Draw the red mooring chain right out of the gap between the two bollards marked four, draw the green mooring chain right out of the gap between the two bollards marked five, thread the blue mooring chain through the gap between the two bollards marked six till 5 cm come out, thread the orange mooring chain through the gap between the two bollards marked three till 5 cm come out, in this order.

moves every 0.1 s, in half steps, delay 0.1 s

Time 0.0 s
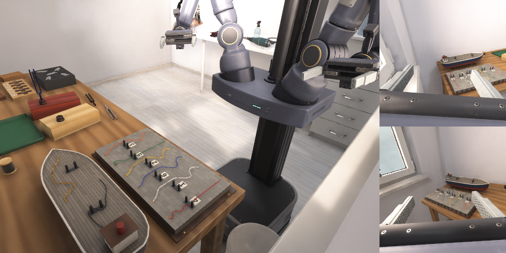C533 R488555479495507400400508506110e518478545 L578551379415507448450518585110e627472433

hold
L499500502494506495500
L496500502484514485500
L493502502477520480500
R502498501 L490502503476520479500
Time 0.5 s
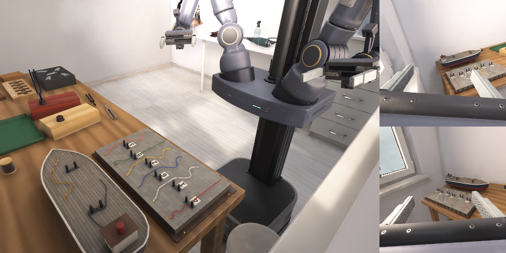C533 R488556479495507400400508506110e518478545 L577551379411510455459530586110e627472434

L487504500474522478500
L483504500474522478500
L478504499474522481500
L475506496474520481500
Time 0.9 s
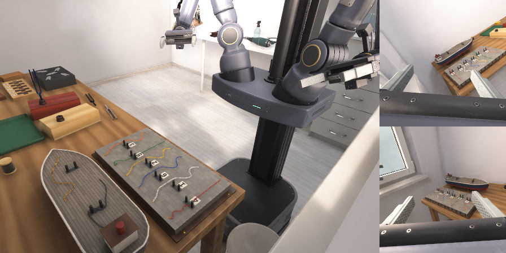C533 R488555479495507400400508506110e518478545 L573552379407516467479551583110e627472434

L472508497474520478500
L471510495474520478500
L469510494474522478500
L466514495476522479460
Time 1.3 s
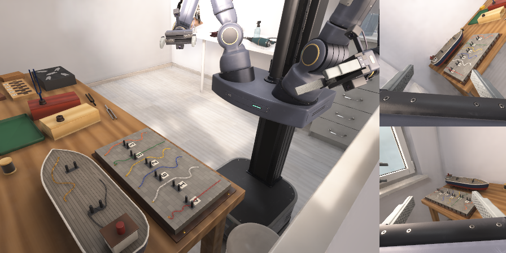C533 R488555479495507400400508506110e518478545 L567554378406526477501568574110e628473433

L465516493476520479460
L463518492476520479460
L462520491476520479460
L462522491474520478460
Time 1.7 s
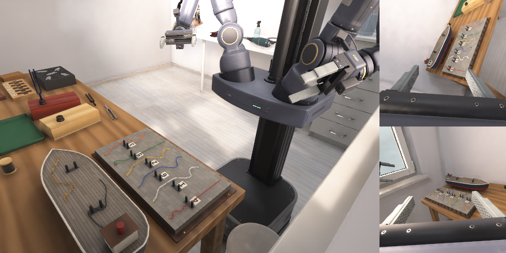C533 R488555479495507400400508506110e518478545 L559558376408537486522578559076e630474428

L462522491474520478460
L459524491476522479460
L460528490476522479460
L458530489474520478470
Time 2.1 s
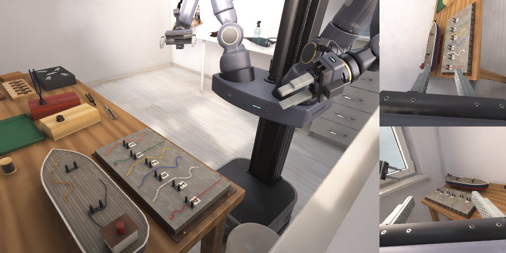C533 R488555479495507400400508506110e518478545 L550564374413549493543581539031e631476421

L458532489474520481500
L458534489474520481500
L460534487476520479500
L461534488474520478500
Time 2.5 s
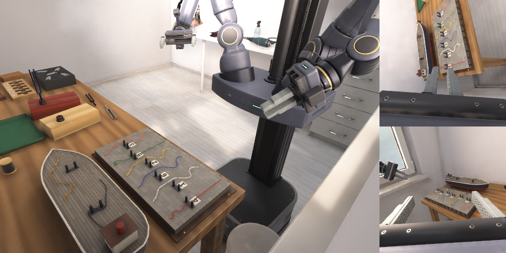C533 R488555479495507400400508506110e518478545 L542571371421561495559579517016e629479411

L460536490474522478500
L460538490474520478500
L461540488474520478500
L464540488474520478500
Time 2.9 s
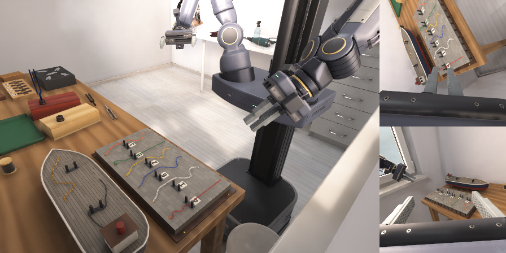C533 R488555479495507400400508506110e518478545 L533579369431572494572569493016e622483402

L466540489473522479500
L467540490473522479500
L470538490476520479500
L473536489476520479500
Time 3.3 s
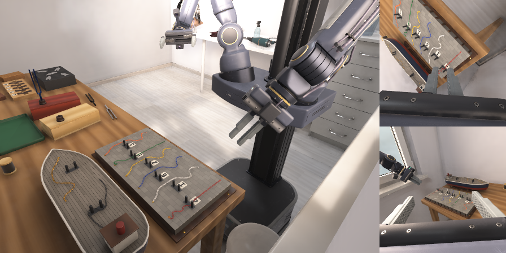C533 R488556479495507400400508506110e518478545 L526588366441580490578554469016e608485398

L477534490474520478500
L479532491474520478500
L479530491474520478500
L482528491474520478500
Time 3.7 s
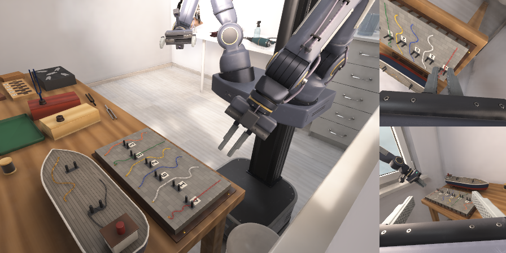C533 R488556479495507400400508506110e518478545 L521595364452586483579534449016e593485401

L488524493474520481500
L490520493474522481500
L495516494474522478500
L498508496474520478500
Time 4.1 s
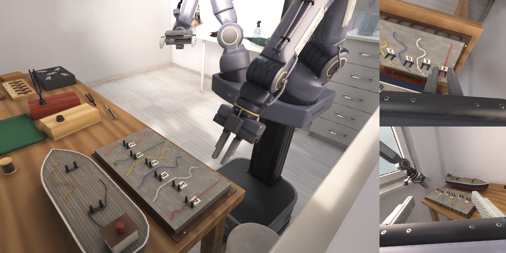C533 R488556479495507400400508506110e518478545 L518600362462589474573511433016e579486407

L500502497479514484500
L503500500490506493500
L503500500
hold
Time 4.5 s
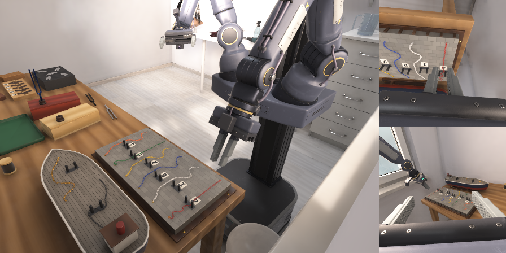C533 R488556479495507400400508506110e518478545 L518600362467589468569500428016e574486413

hold
L503510500
L502526497
L502544494
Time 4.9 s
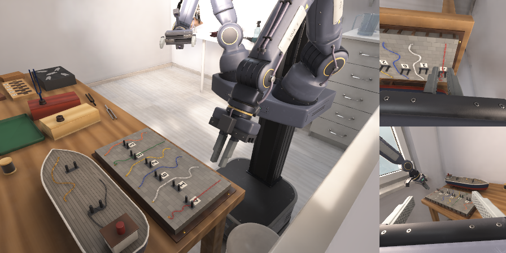C533 R488556479495507400400508506110e518478545 L518603361467589468569500428016e572488412

L499552494
L501550496
L500540497
L501530498
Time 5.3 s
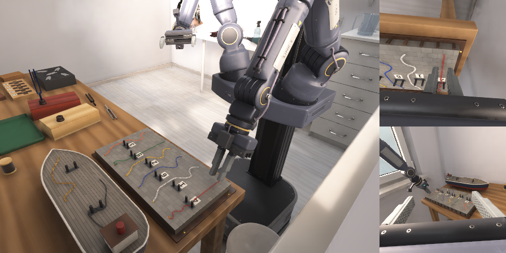C533 R488556479495507400400508506110e518478545 L518613360467589468569500428016e567494407

L501526498
L500518500
hold
hold
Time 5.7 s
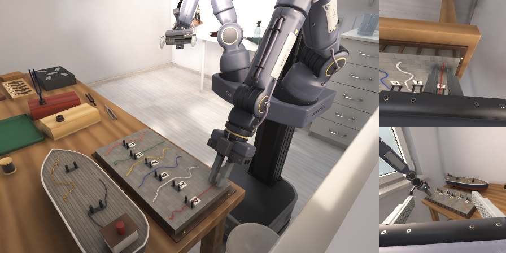C533 R488556479495507400400508506110e518478545 L518616360467589468569500428016e565496405

hold
hold
L500504500
L500500500500500500490
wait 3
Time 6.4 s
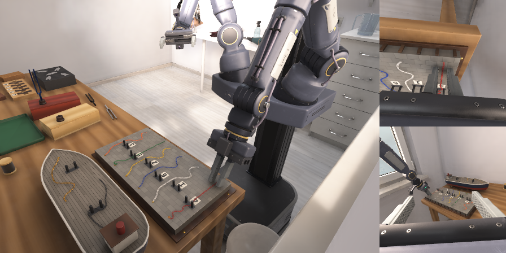C533 R488556479495507400400508506110e518478545 L518616360467589468569500428016e565496405

hold
hold
L502498497
L498488493
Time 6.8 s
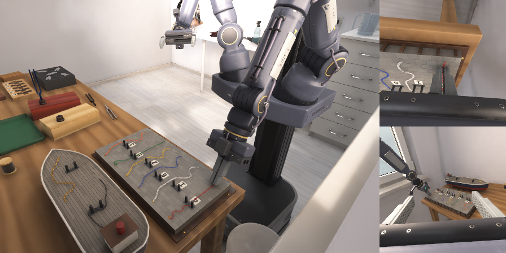C533 R488556479495507400400508506110e518478545 L517616360467589468569500428002e565496405

L488476486
L472470474499500502500
L459474461
L446482449
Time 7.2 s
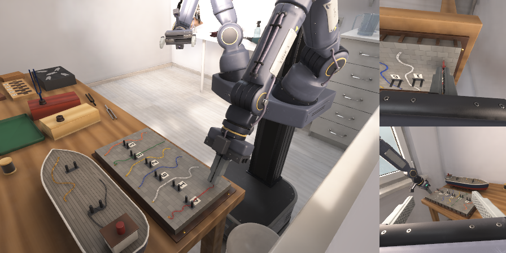C533 R488555479495507400400508506110e518478545 L513612356466589468569500428002e566496405

L437488440
L434490438
L437482440
L451456453
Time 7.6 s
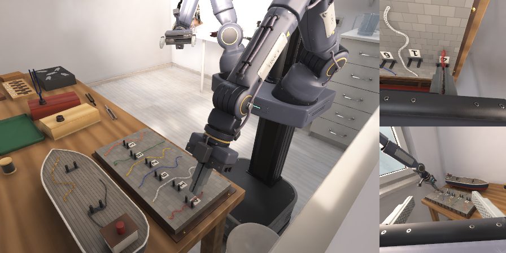C533 R488556479495507400400508506110e518478545 L500610343467589468569500428002e561504400

L461430468
L473414482
L482410491
L490420497
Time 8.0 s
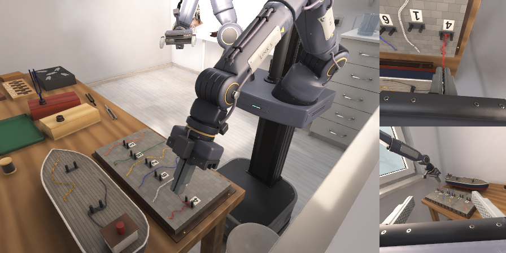C533 R488555479495507400400508506110e518478545 L492595337467589468569500428002e563502401

L493432502
L496452505
L498464503
L500482503
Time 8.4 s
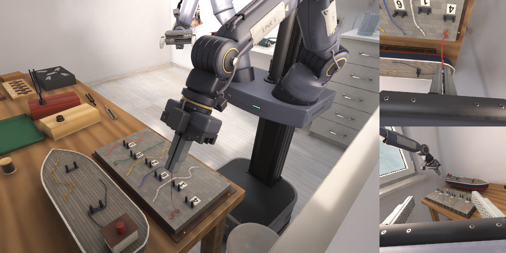C533 R488556479495507400400508506110e518478545 L490583337466589468569500428002e565498403

hold
hold
hold
hold
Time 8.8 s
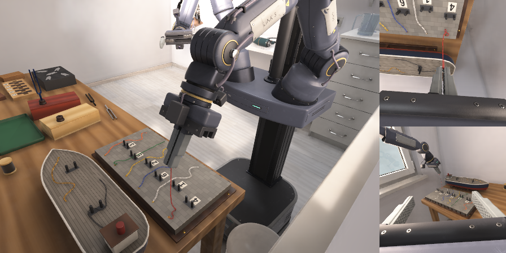C533 R488556479495507400400508506110e518478545 L490581337466589468569500428002e565498403

L503498500
hold
L504498501
hold
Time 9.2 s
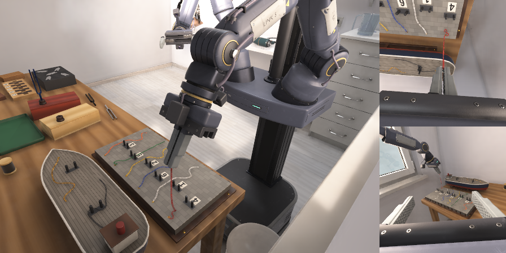C533 R488556479495507400400508506110e518478545 L490581337466589468569500428002e565498403

hold
hold
hold
hold
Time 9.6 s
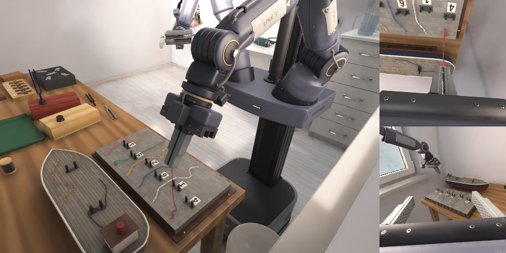C533 R488556479495507400400508506110e518478545 L491581337466589468569500428002e565498403

L497508510
L493520522500502500500
L496536535
L505546539
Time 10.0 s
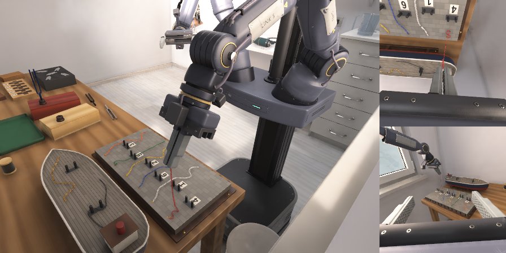C533 R488556479495507400400508506110e518478545 L489584340466589468569500427002e564498405

L525558544
L541564546
L551564549
L552560544
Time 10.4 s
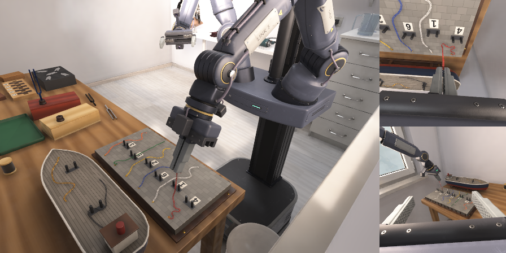C533 R488556479495507400400508506110e518478545 L495597349466589468569500427002e563496408

L553560543
L548556539
L539548532
L530540523
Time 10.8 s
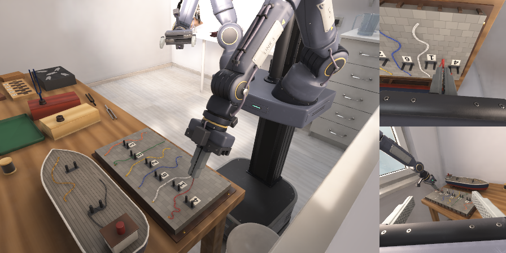C533 R488556479495507400400508506110e518478545 L505609358466588468569500427002e562496409

L522530517
L517524510
L509512504
L504504501
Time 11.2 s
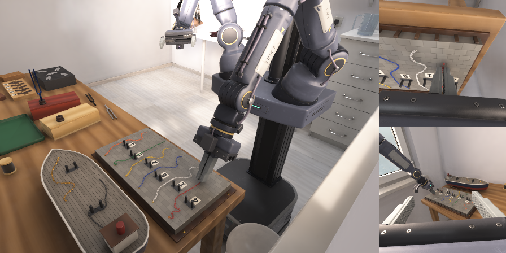C533 R488556479495507400400508506110e518478545 L509615361466589468569500427002e561498409

hold
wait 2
L502498501499500502514
hold
hold
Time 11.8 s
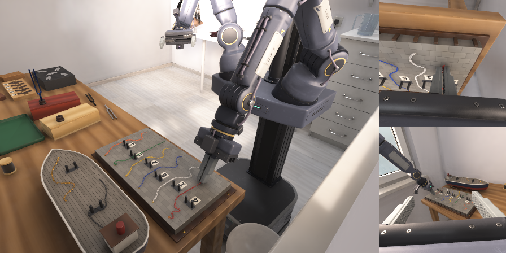C533 R488556479495507400400508506110e518478545 L509615361466588468569500427002e561498409

hold
hold
hold
L502492501
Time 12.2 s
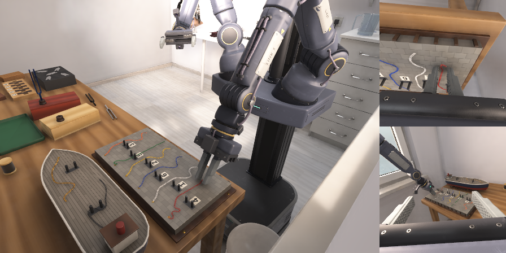C533 R488556479495507400400508506110e518478545 L509615361466588468569500427016e561498409

L503478502500502500500
L498466513
L482466534500502500500
L463470555500504500500
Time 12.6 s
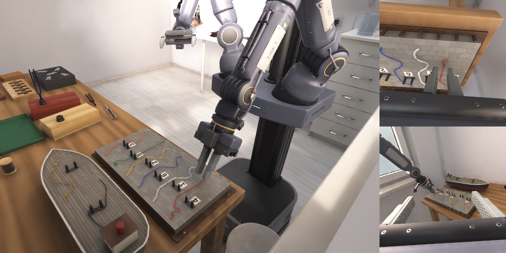C533 R488555479495507400400508506110e518478545 L507610364465588468568500427016e562494413

L448478571
L442484577500504500500
L440490580
L441494578500504500500
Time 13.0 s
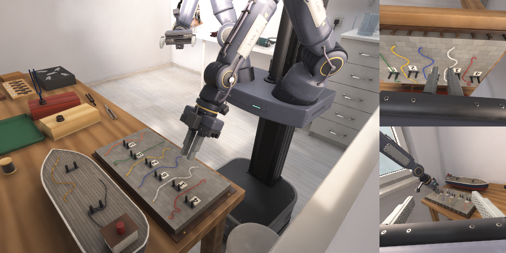C533 R488556479495507400400508506110e518478545 L495607379465588469566500425016e556494427

L447500573
L451506568500504500500
L451510568
L452514567502504501500
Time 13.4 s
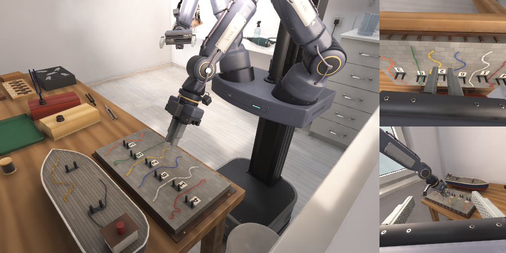C533 R488556479495507400400508506110e518478545 L484608394464588470564499423016e550497439

L458518559
L471522541500502500500
L482524524
L493524510
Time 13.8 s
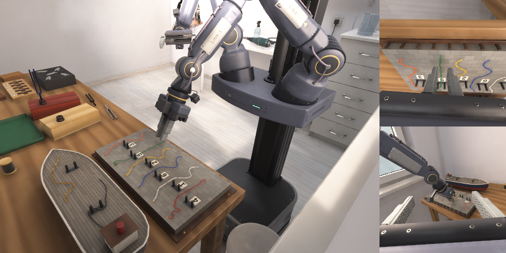C533 R488556479495507400400508506110e518478545 L477612403464588470563499422016e545503446

L498524503502502501500
L500518500
L501508498
hold
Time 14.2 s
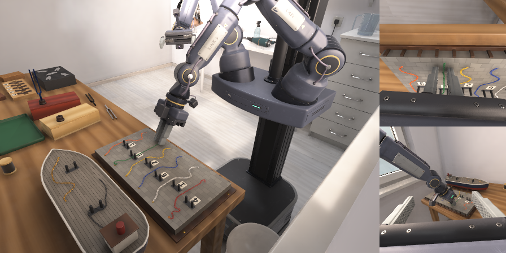C533 R488556479495507400400508506110e518478545 L476616404464589471562500422016e543505445

hold
L503500500500500500490
hold
hold
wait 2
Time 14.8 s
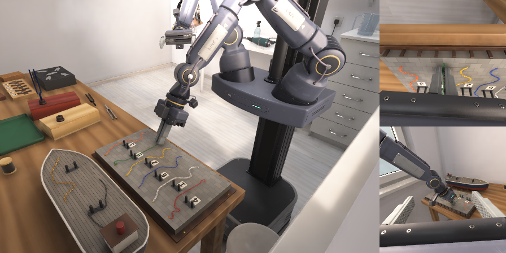C533 R488556479495507400400508506110e518478545 L476616404464589471562500422003e543505445

hold
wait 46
L496486492
L488474486
L472470471499498502497
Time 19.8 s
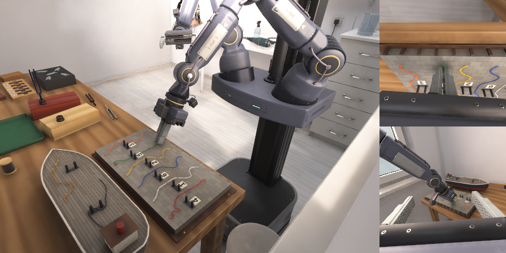C533 R488556479495507400400508506110e518478545 L475614402464589471562500422003e544504444

L459476459
L444482445
L439488439500500500509
L437488437
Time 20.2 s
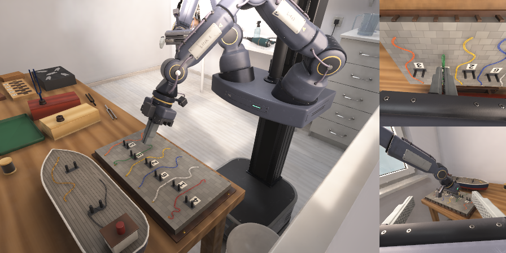C533 R488556479495507400400508506110e518478545 L464610392464589470563500422000e541510437

L436482439
L447458450500498503500
L462432464
L474412481
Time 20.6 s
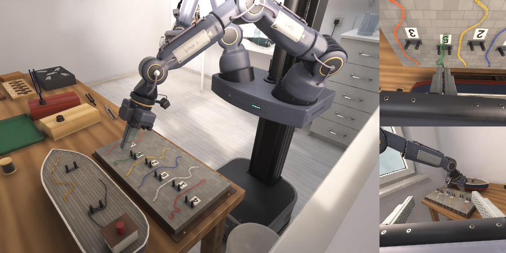C533 R488556479495507400400508506110e518478545 L453603381464588470564500423002e538516429

L482408491
L488420499500500500500
L493432502
L498448503
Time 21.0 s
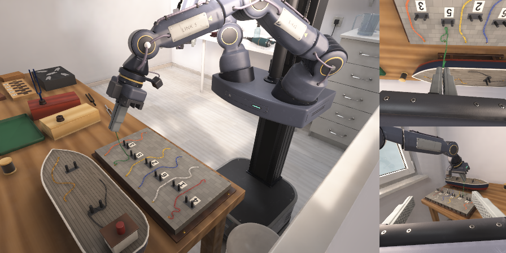C533 R488556479495507400400508506110e518478545 L449586380464588470564500423002e540513428

L500466503
L502480501
hold
L503498500
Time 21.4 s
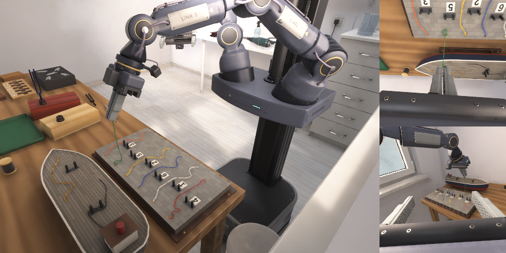C533 R488556479495507400400508506110e518478545 L449581381464588470564500423002e541512428

hold
hold
hold
L497508510
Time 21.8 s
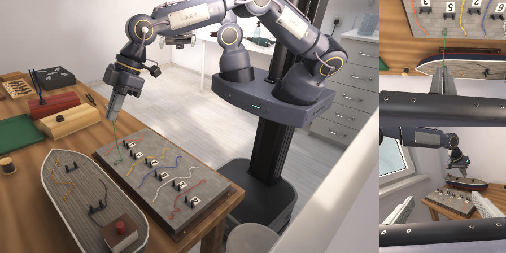C533 R488556479495507400400508506110e518478545 L449581381464588470564500423002e541512428

L493520522
L497536533500502500500
L508548539
L525560544
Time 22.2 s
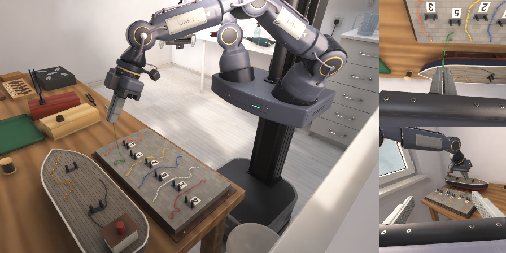C533 R488556479495507400400508506110e518478545 L448588387464588471563500422002e539513432

L541562546
L551564546500502500500
L555562547
L553560543
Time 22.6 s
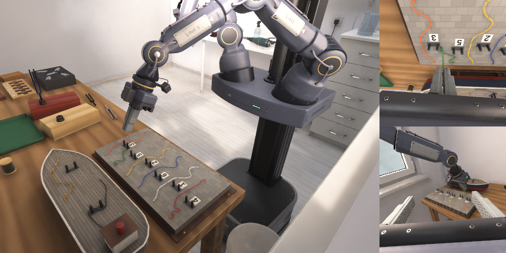C533 R488556479495507400400508506110e518478545 L457602396464588471562500422002e541509439

L549554537
L540548530
L530540523
L522530517500502500500
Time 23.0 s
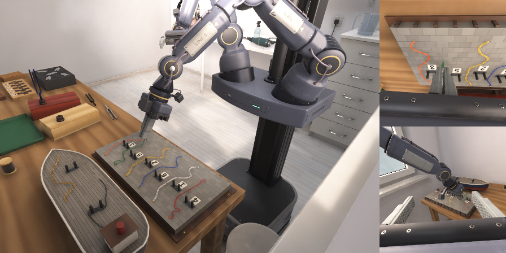C533 R488556479495507400400508506110e518478545 L465612403463588471562500422002e541509444

L517522510
L511514506
hold
hold
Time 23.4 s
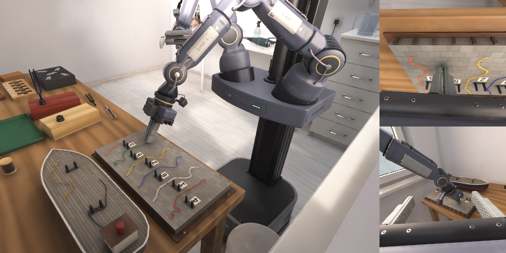C533 R488556479495507400400508506110e518478545 L467616404463588471562500421002e540509445

hold
L503498500500500500514
hold
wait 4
L502490501
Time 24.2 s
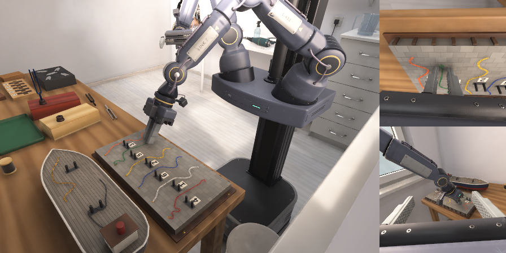C533 R488556479495507400400508506110e518478545 L467616404463588471562500421016e540509445

L503476502
L516468495
L533468480500498500500
L550474460
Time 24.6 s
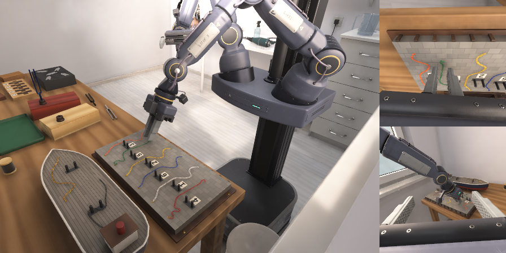C533 R488556479495507400400508506110e518478545 L469611404463588471562500421016e543505444

L563482447500496500500
L568492444
L565502447500498500500
L559510452500498500500
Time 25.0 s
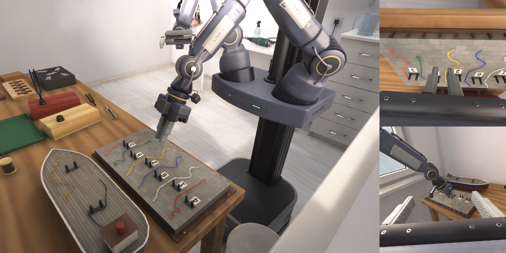C533 R488556479495507400400508506110e518478545 L481608394464588470564500423016e549498436

L550516460
L537520471500498500500
L520522483
L509524494500498500500
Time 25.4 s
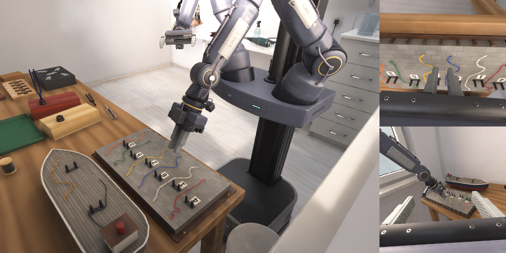C533 R488556479495507400400508506110e518478545 L490612386464588470564500424016e551498430

L502522497
L501516498
hold
hold
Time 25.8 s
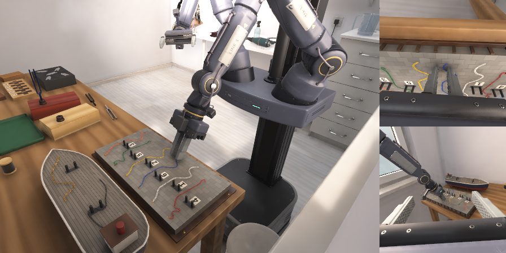C533 R488556479495507400400508506110e518478545 L491616386465588470565500424016e549500430

L503500500500500500490
hold
hold
hold
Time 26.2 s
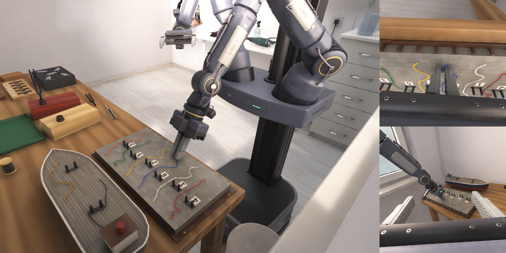C533 R488556479495507400400508506110e518478545 L491616386465588470565500424003e549500430

L503500500500500500497
hold
L501500498500500500506
hold
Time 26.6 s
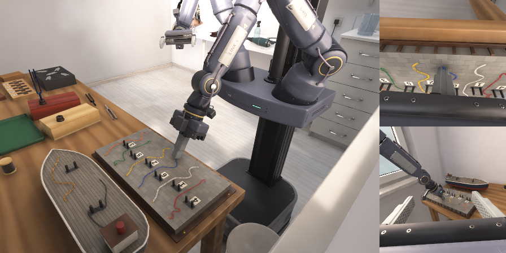C533 R488556479495507400400508506110e518478545 L491616386465589470565500424000e549500430

hold
hold
hold
hold
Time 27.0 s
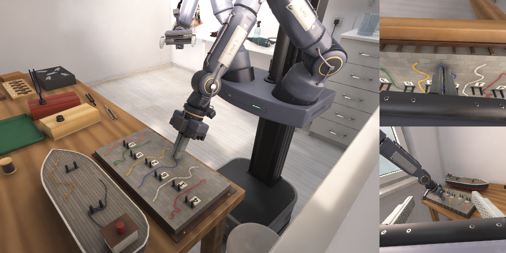C533 R488556479495507400400508506110e518478545 L490616386465589470565500424002e549500430

L498486496
L490472490
L475462476
L463462462
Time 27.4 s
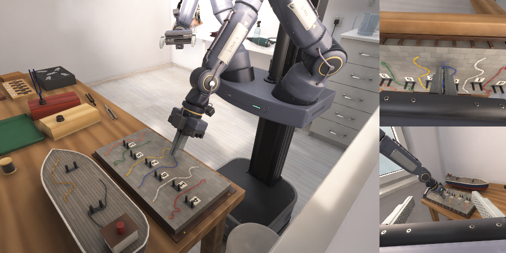C533 R488556479495507400400508506110e518478545 L488612383465589470565500424002e550499429

L449464449
L442462441499498502500
L442460441
L446458442
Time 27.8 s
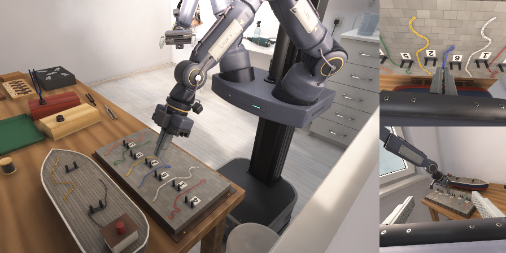C533 R488556479495507400400508506110e518478545 L476604372465588469566500425002e549503422

L459464444
L473470447
L487480458500498500500
L495486471
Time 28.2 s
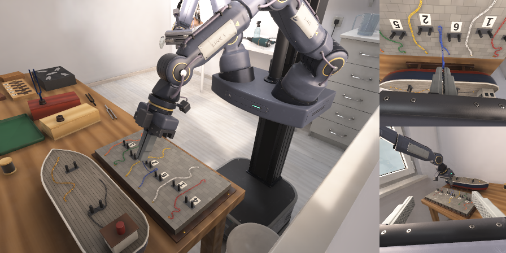C533 R488556479495507400400508506110e518478545 L469598361465588469566500425002e548507415

L498492483
hold
L503500500
hold
hold
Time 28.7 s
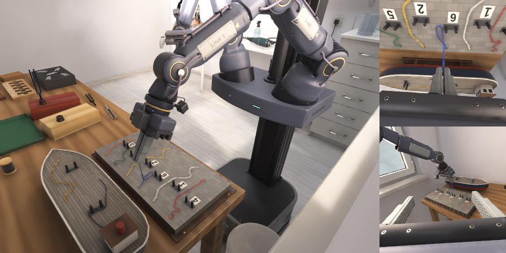C533 R488556479495507400400508506110e518478545 L469598359465588469566500425002e548508414

hold
L509514494
L516530492
L524548498
L526550509
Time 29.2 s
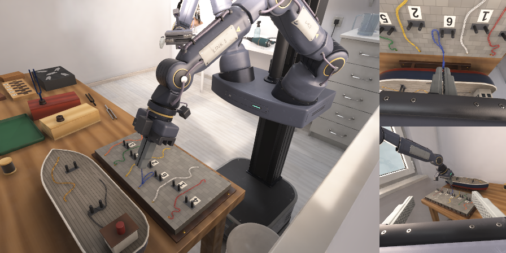C533 R488556479495507400400508506110e518478545 L471604358465588469566500425002e548510413

L535540524
L543526535
L549510542
L552506544500498500500
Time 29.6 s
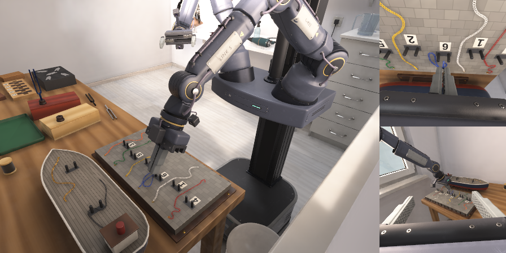C533 R488556479495507400400508506110e518478545 L479610365465588469566500425002e549506416

L551502541500494500500
L549502537500492500500
L541506529
L528510519
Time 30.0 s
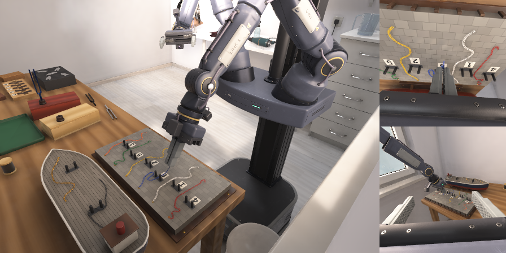C533 R488556479495507400400508506110e518478545 L489611372466588467569500428002e551500423

L515514506
L504516501
L500518497
L498514496
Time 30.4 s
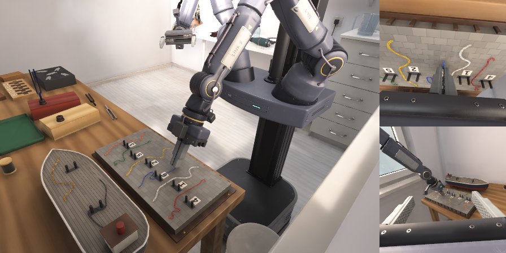C533 R488556479495507400400508506110e518478545 L490614373466588467569499428002e550502423

L500508497
L503502500502498501500
hold
L503500500500500500500
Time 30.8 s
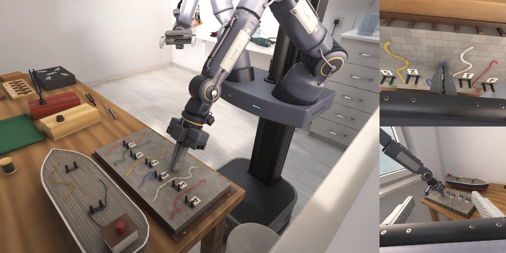C533 R488556479495507400400508506110e518478545 L490616373466588467570500428002e549503422

L501500498500500500514
hold
L503498500500500500500
hold
hold
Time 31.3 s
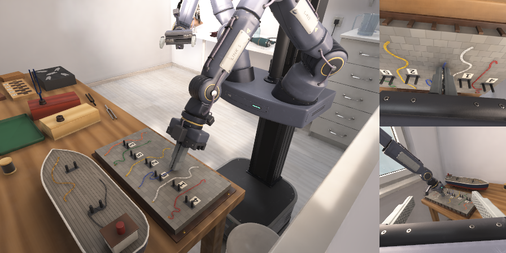C533 R488556479495507400400508506110e518478545 L490616373466588467570500428008e549503422

hold
L502496501
L503484502
L502470507500502500500
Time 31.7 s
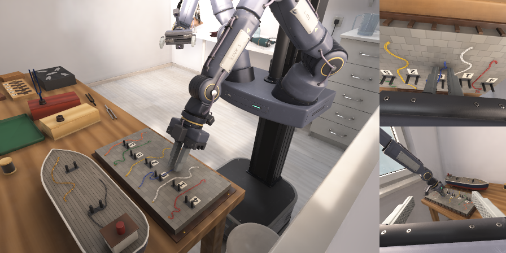C533 R488556479495507400400508506110e518478545 L490615373466588467570500428016e549502423

L489464527500504500500
L474466551500506500500
L457474570500508500500
L447480580500508500500
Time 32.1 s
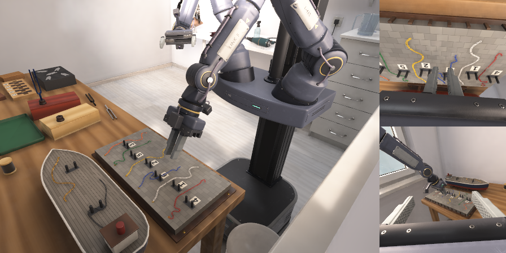C533 R488556479495507400400508506110e518478545 L485608382465588469567500425016e550499430

L442488584500508500500
L443492585500508500500
L447498580
L453502575502504501500
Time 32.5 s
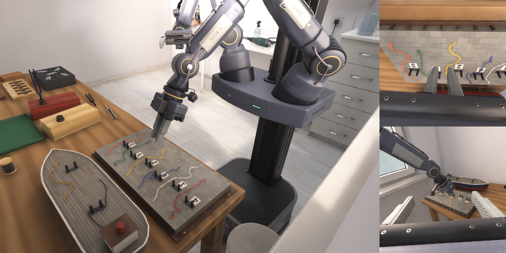C533 R488556479495507400400508506110e518478545 L473606399464588470563499422016e546501442

L454508573
L455512569
L459516564500502500500
L466520555499504502500
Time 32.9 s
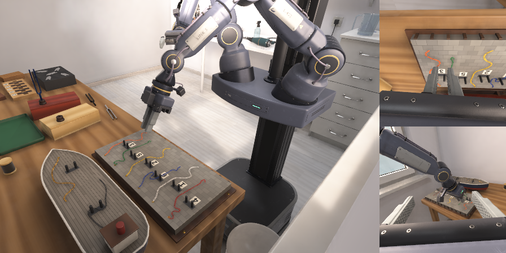C533 R488556479495507400400508506110e518478545 L463609413464589471562500421016e542508451

L478524536
L490524517
L498524503
L500520500
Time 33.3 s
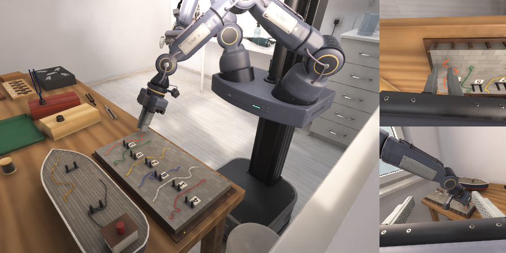C533 R488556479495507400400508506110e518478545 L459615418463588471561500421016e539513455

L501512498
hold
hold
L503500500500502500490
hold
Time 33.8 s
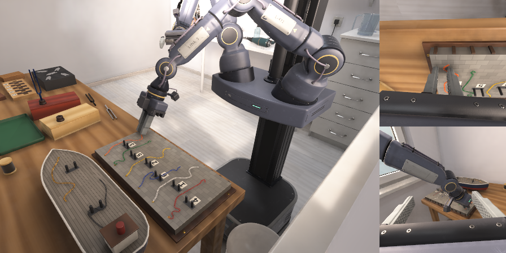C533 R488556479495507400400508506110e518478545 L459616418462588471560500420016e538514454

hold
hold
hold
L503500500500498500497
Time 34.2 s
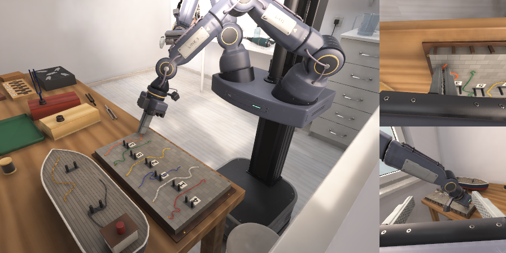C533 R488556479495507400400508506110e518478545 L459616418462588472560500420003e538514454

hold
L503500500500500500506
hold
hold
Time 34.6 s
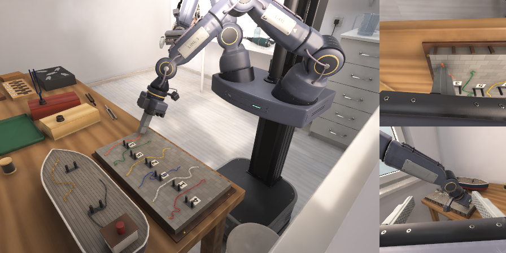C533 R488556479495507400400508506110e518478545 L459616418463588471560500420000e538514454

hold
hold
hold
hold
L496486495
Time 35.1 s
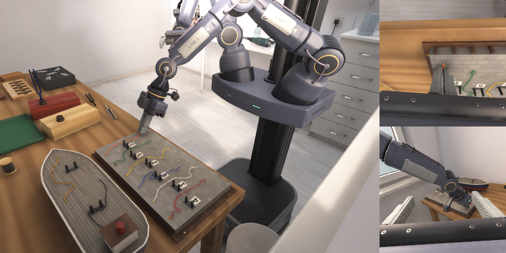C533 R488556479495507400400508506110e518478545 L459616418463588471560500420002e538514454

L491474488
L480462477
L469460469
L454458455500498500500
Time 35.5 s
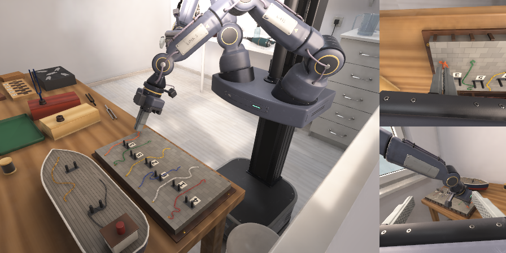C533 R488556479495507400400508506110e518478545 L455610414463588471560500420002e538513450

L447458447
L447458445
L451458443
L462466444500498500500
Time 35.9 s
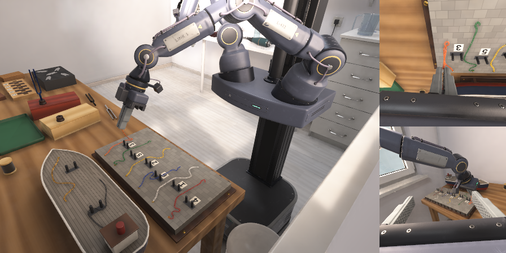C533 R488556479495507400400508506110e518478545 L444602403463589471561500421002e535520440

L476474452
L489482462
L496488472
L500494483
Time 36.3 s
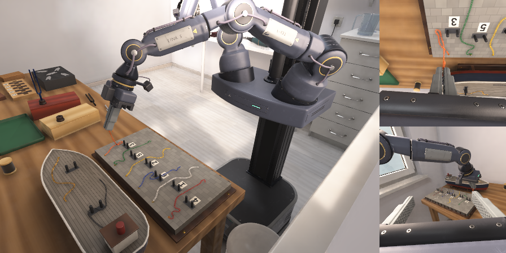C533 R488556479495507400400508506110e518478545 L440598394464589471562500422002e533525434

hold
hold
L504498501499498502500
hold
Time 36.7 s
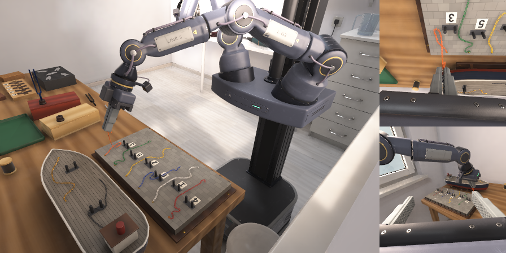C533 R488556479495507400400508506110e518478545 L440598393464588471562500422002e533525434

hold
hold
hold
L508514496
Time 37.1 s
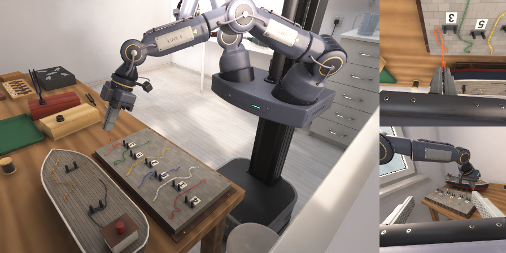C533 R488556479495507400400508506110e518478545 L440598393464588470563500422002e533524434

L515530494
L521546499
L526548509e499498514
L535540524e505482526
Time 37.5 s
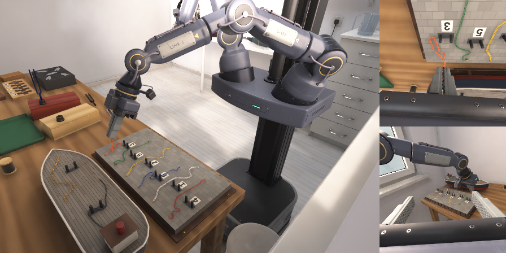C533 R488556479495507400400508506110e518478545 L443606393464588470563500422002e533524435

L545526534e509468534
L551512541e515458539
L553504543502496501500e517460543
L553502540500488500500
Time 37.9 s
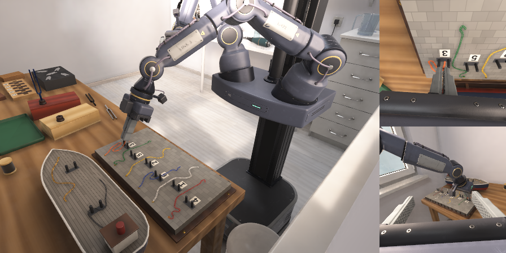C533 R488556479495507400400508506110e518478545 L453610402463588470563500423002e536516443

L550502533500484500500
L541506529501488498500
L530508517
L514514508500498500500
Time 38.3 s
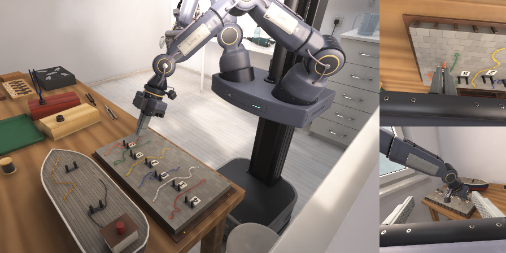C533 R488556479495507400400508506110e518478545 L461612408466588468569500428002e539512451

L504518501
L498518499
L498514496
hold
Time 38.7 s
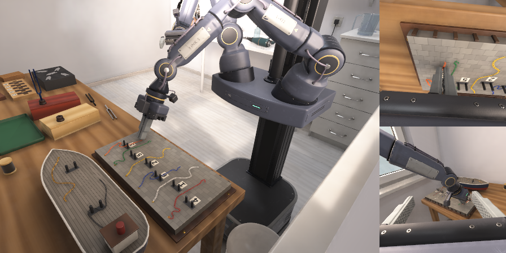C533 R488556479495507400400508506110e518478545 L461615407466588467570500428002e537515452

hold
hold
L503498500500500500514
hold
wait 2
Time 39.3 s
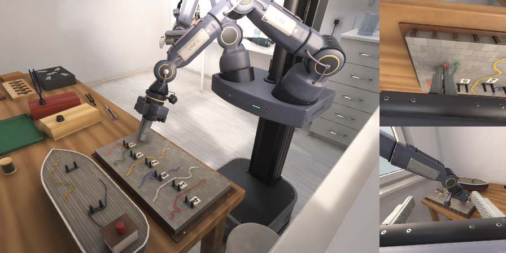C533 R488556479495507400400508506110e518478545 L461616407466588467569500428009e537515452

hold
hold
L503496500
L504482501
L509464502500502500500
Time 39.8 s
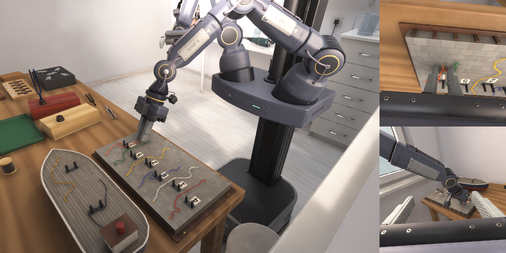C533 R488556479495507400400508506110e518478545 L461615407466588467570500428016e538514452

L522446494500508500500
L536434482500512500500
L554430468500512500500
L567432461500508500500
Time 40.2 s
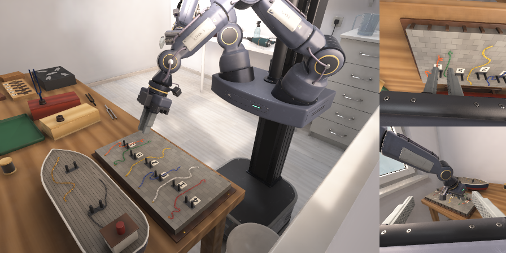C533 R488556479495507400400508506110e518478545 L466604405464588469565500424016e545502447

L577436455
L579444455
L573456460500498500500
L565466464
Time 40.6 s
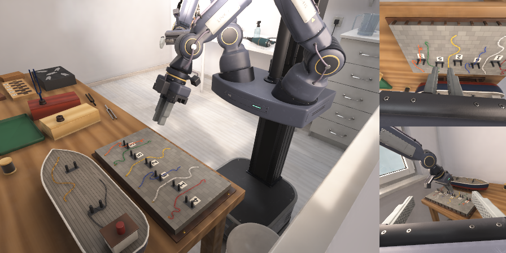C533 R488556479495507400400508506110e518478545 L483591395463588470563500423016e558489441

L549476475
L534486481
L520492490500498500500
hold
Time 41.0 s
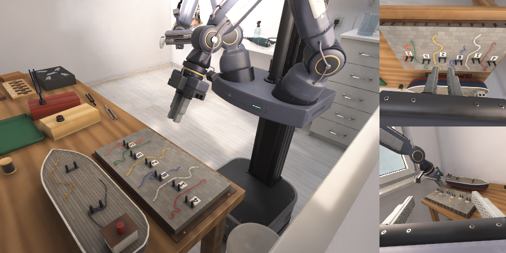C533 R488556479495507400400508506110e518478545 L490588391464588470564500423016e564485438

hold
hold
hold
hold
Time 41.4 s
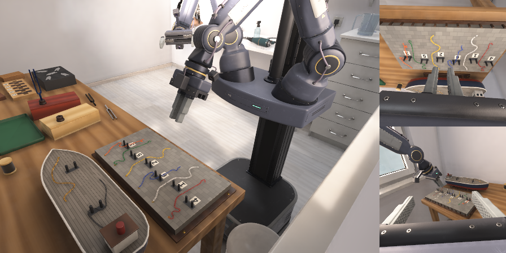C533 R488556479495507400400508506110e518478545 L490587391464588470564500423016e564485438

hold
hold
hold
hold
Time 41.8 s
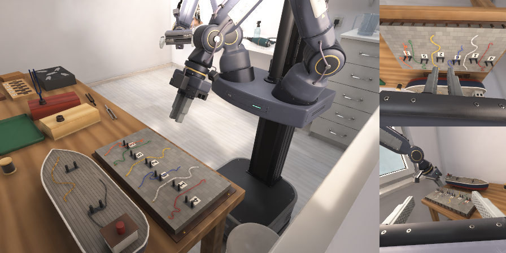C533 R488556479495507400400508506110e518478545 L490587391464588470564500423016e564485438

hold
hold
hold
hold
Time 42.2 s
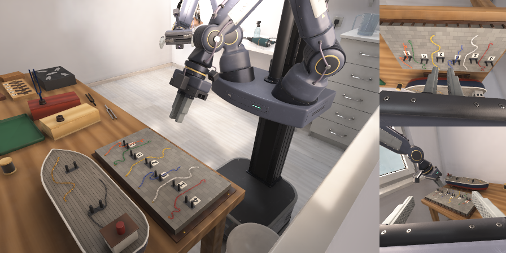C533 R488556479495507400400508506110e518478545 L490587391464588470564500423016e564485438

done
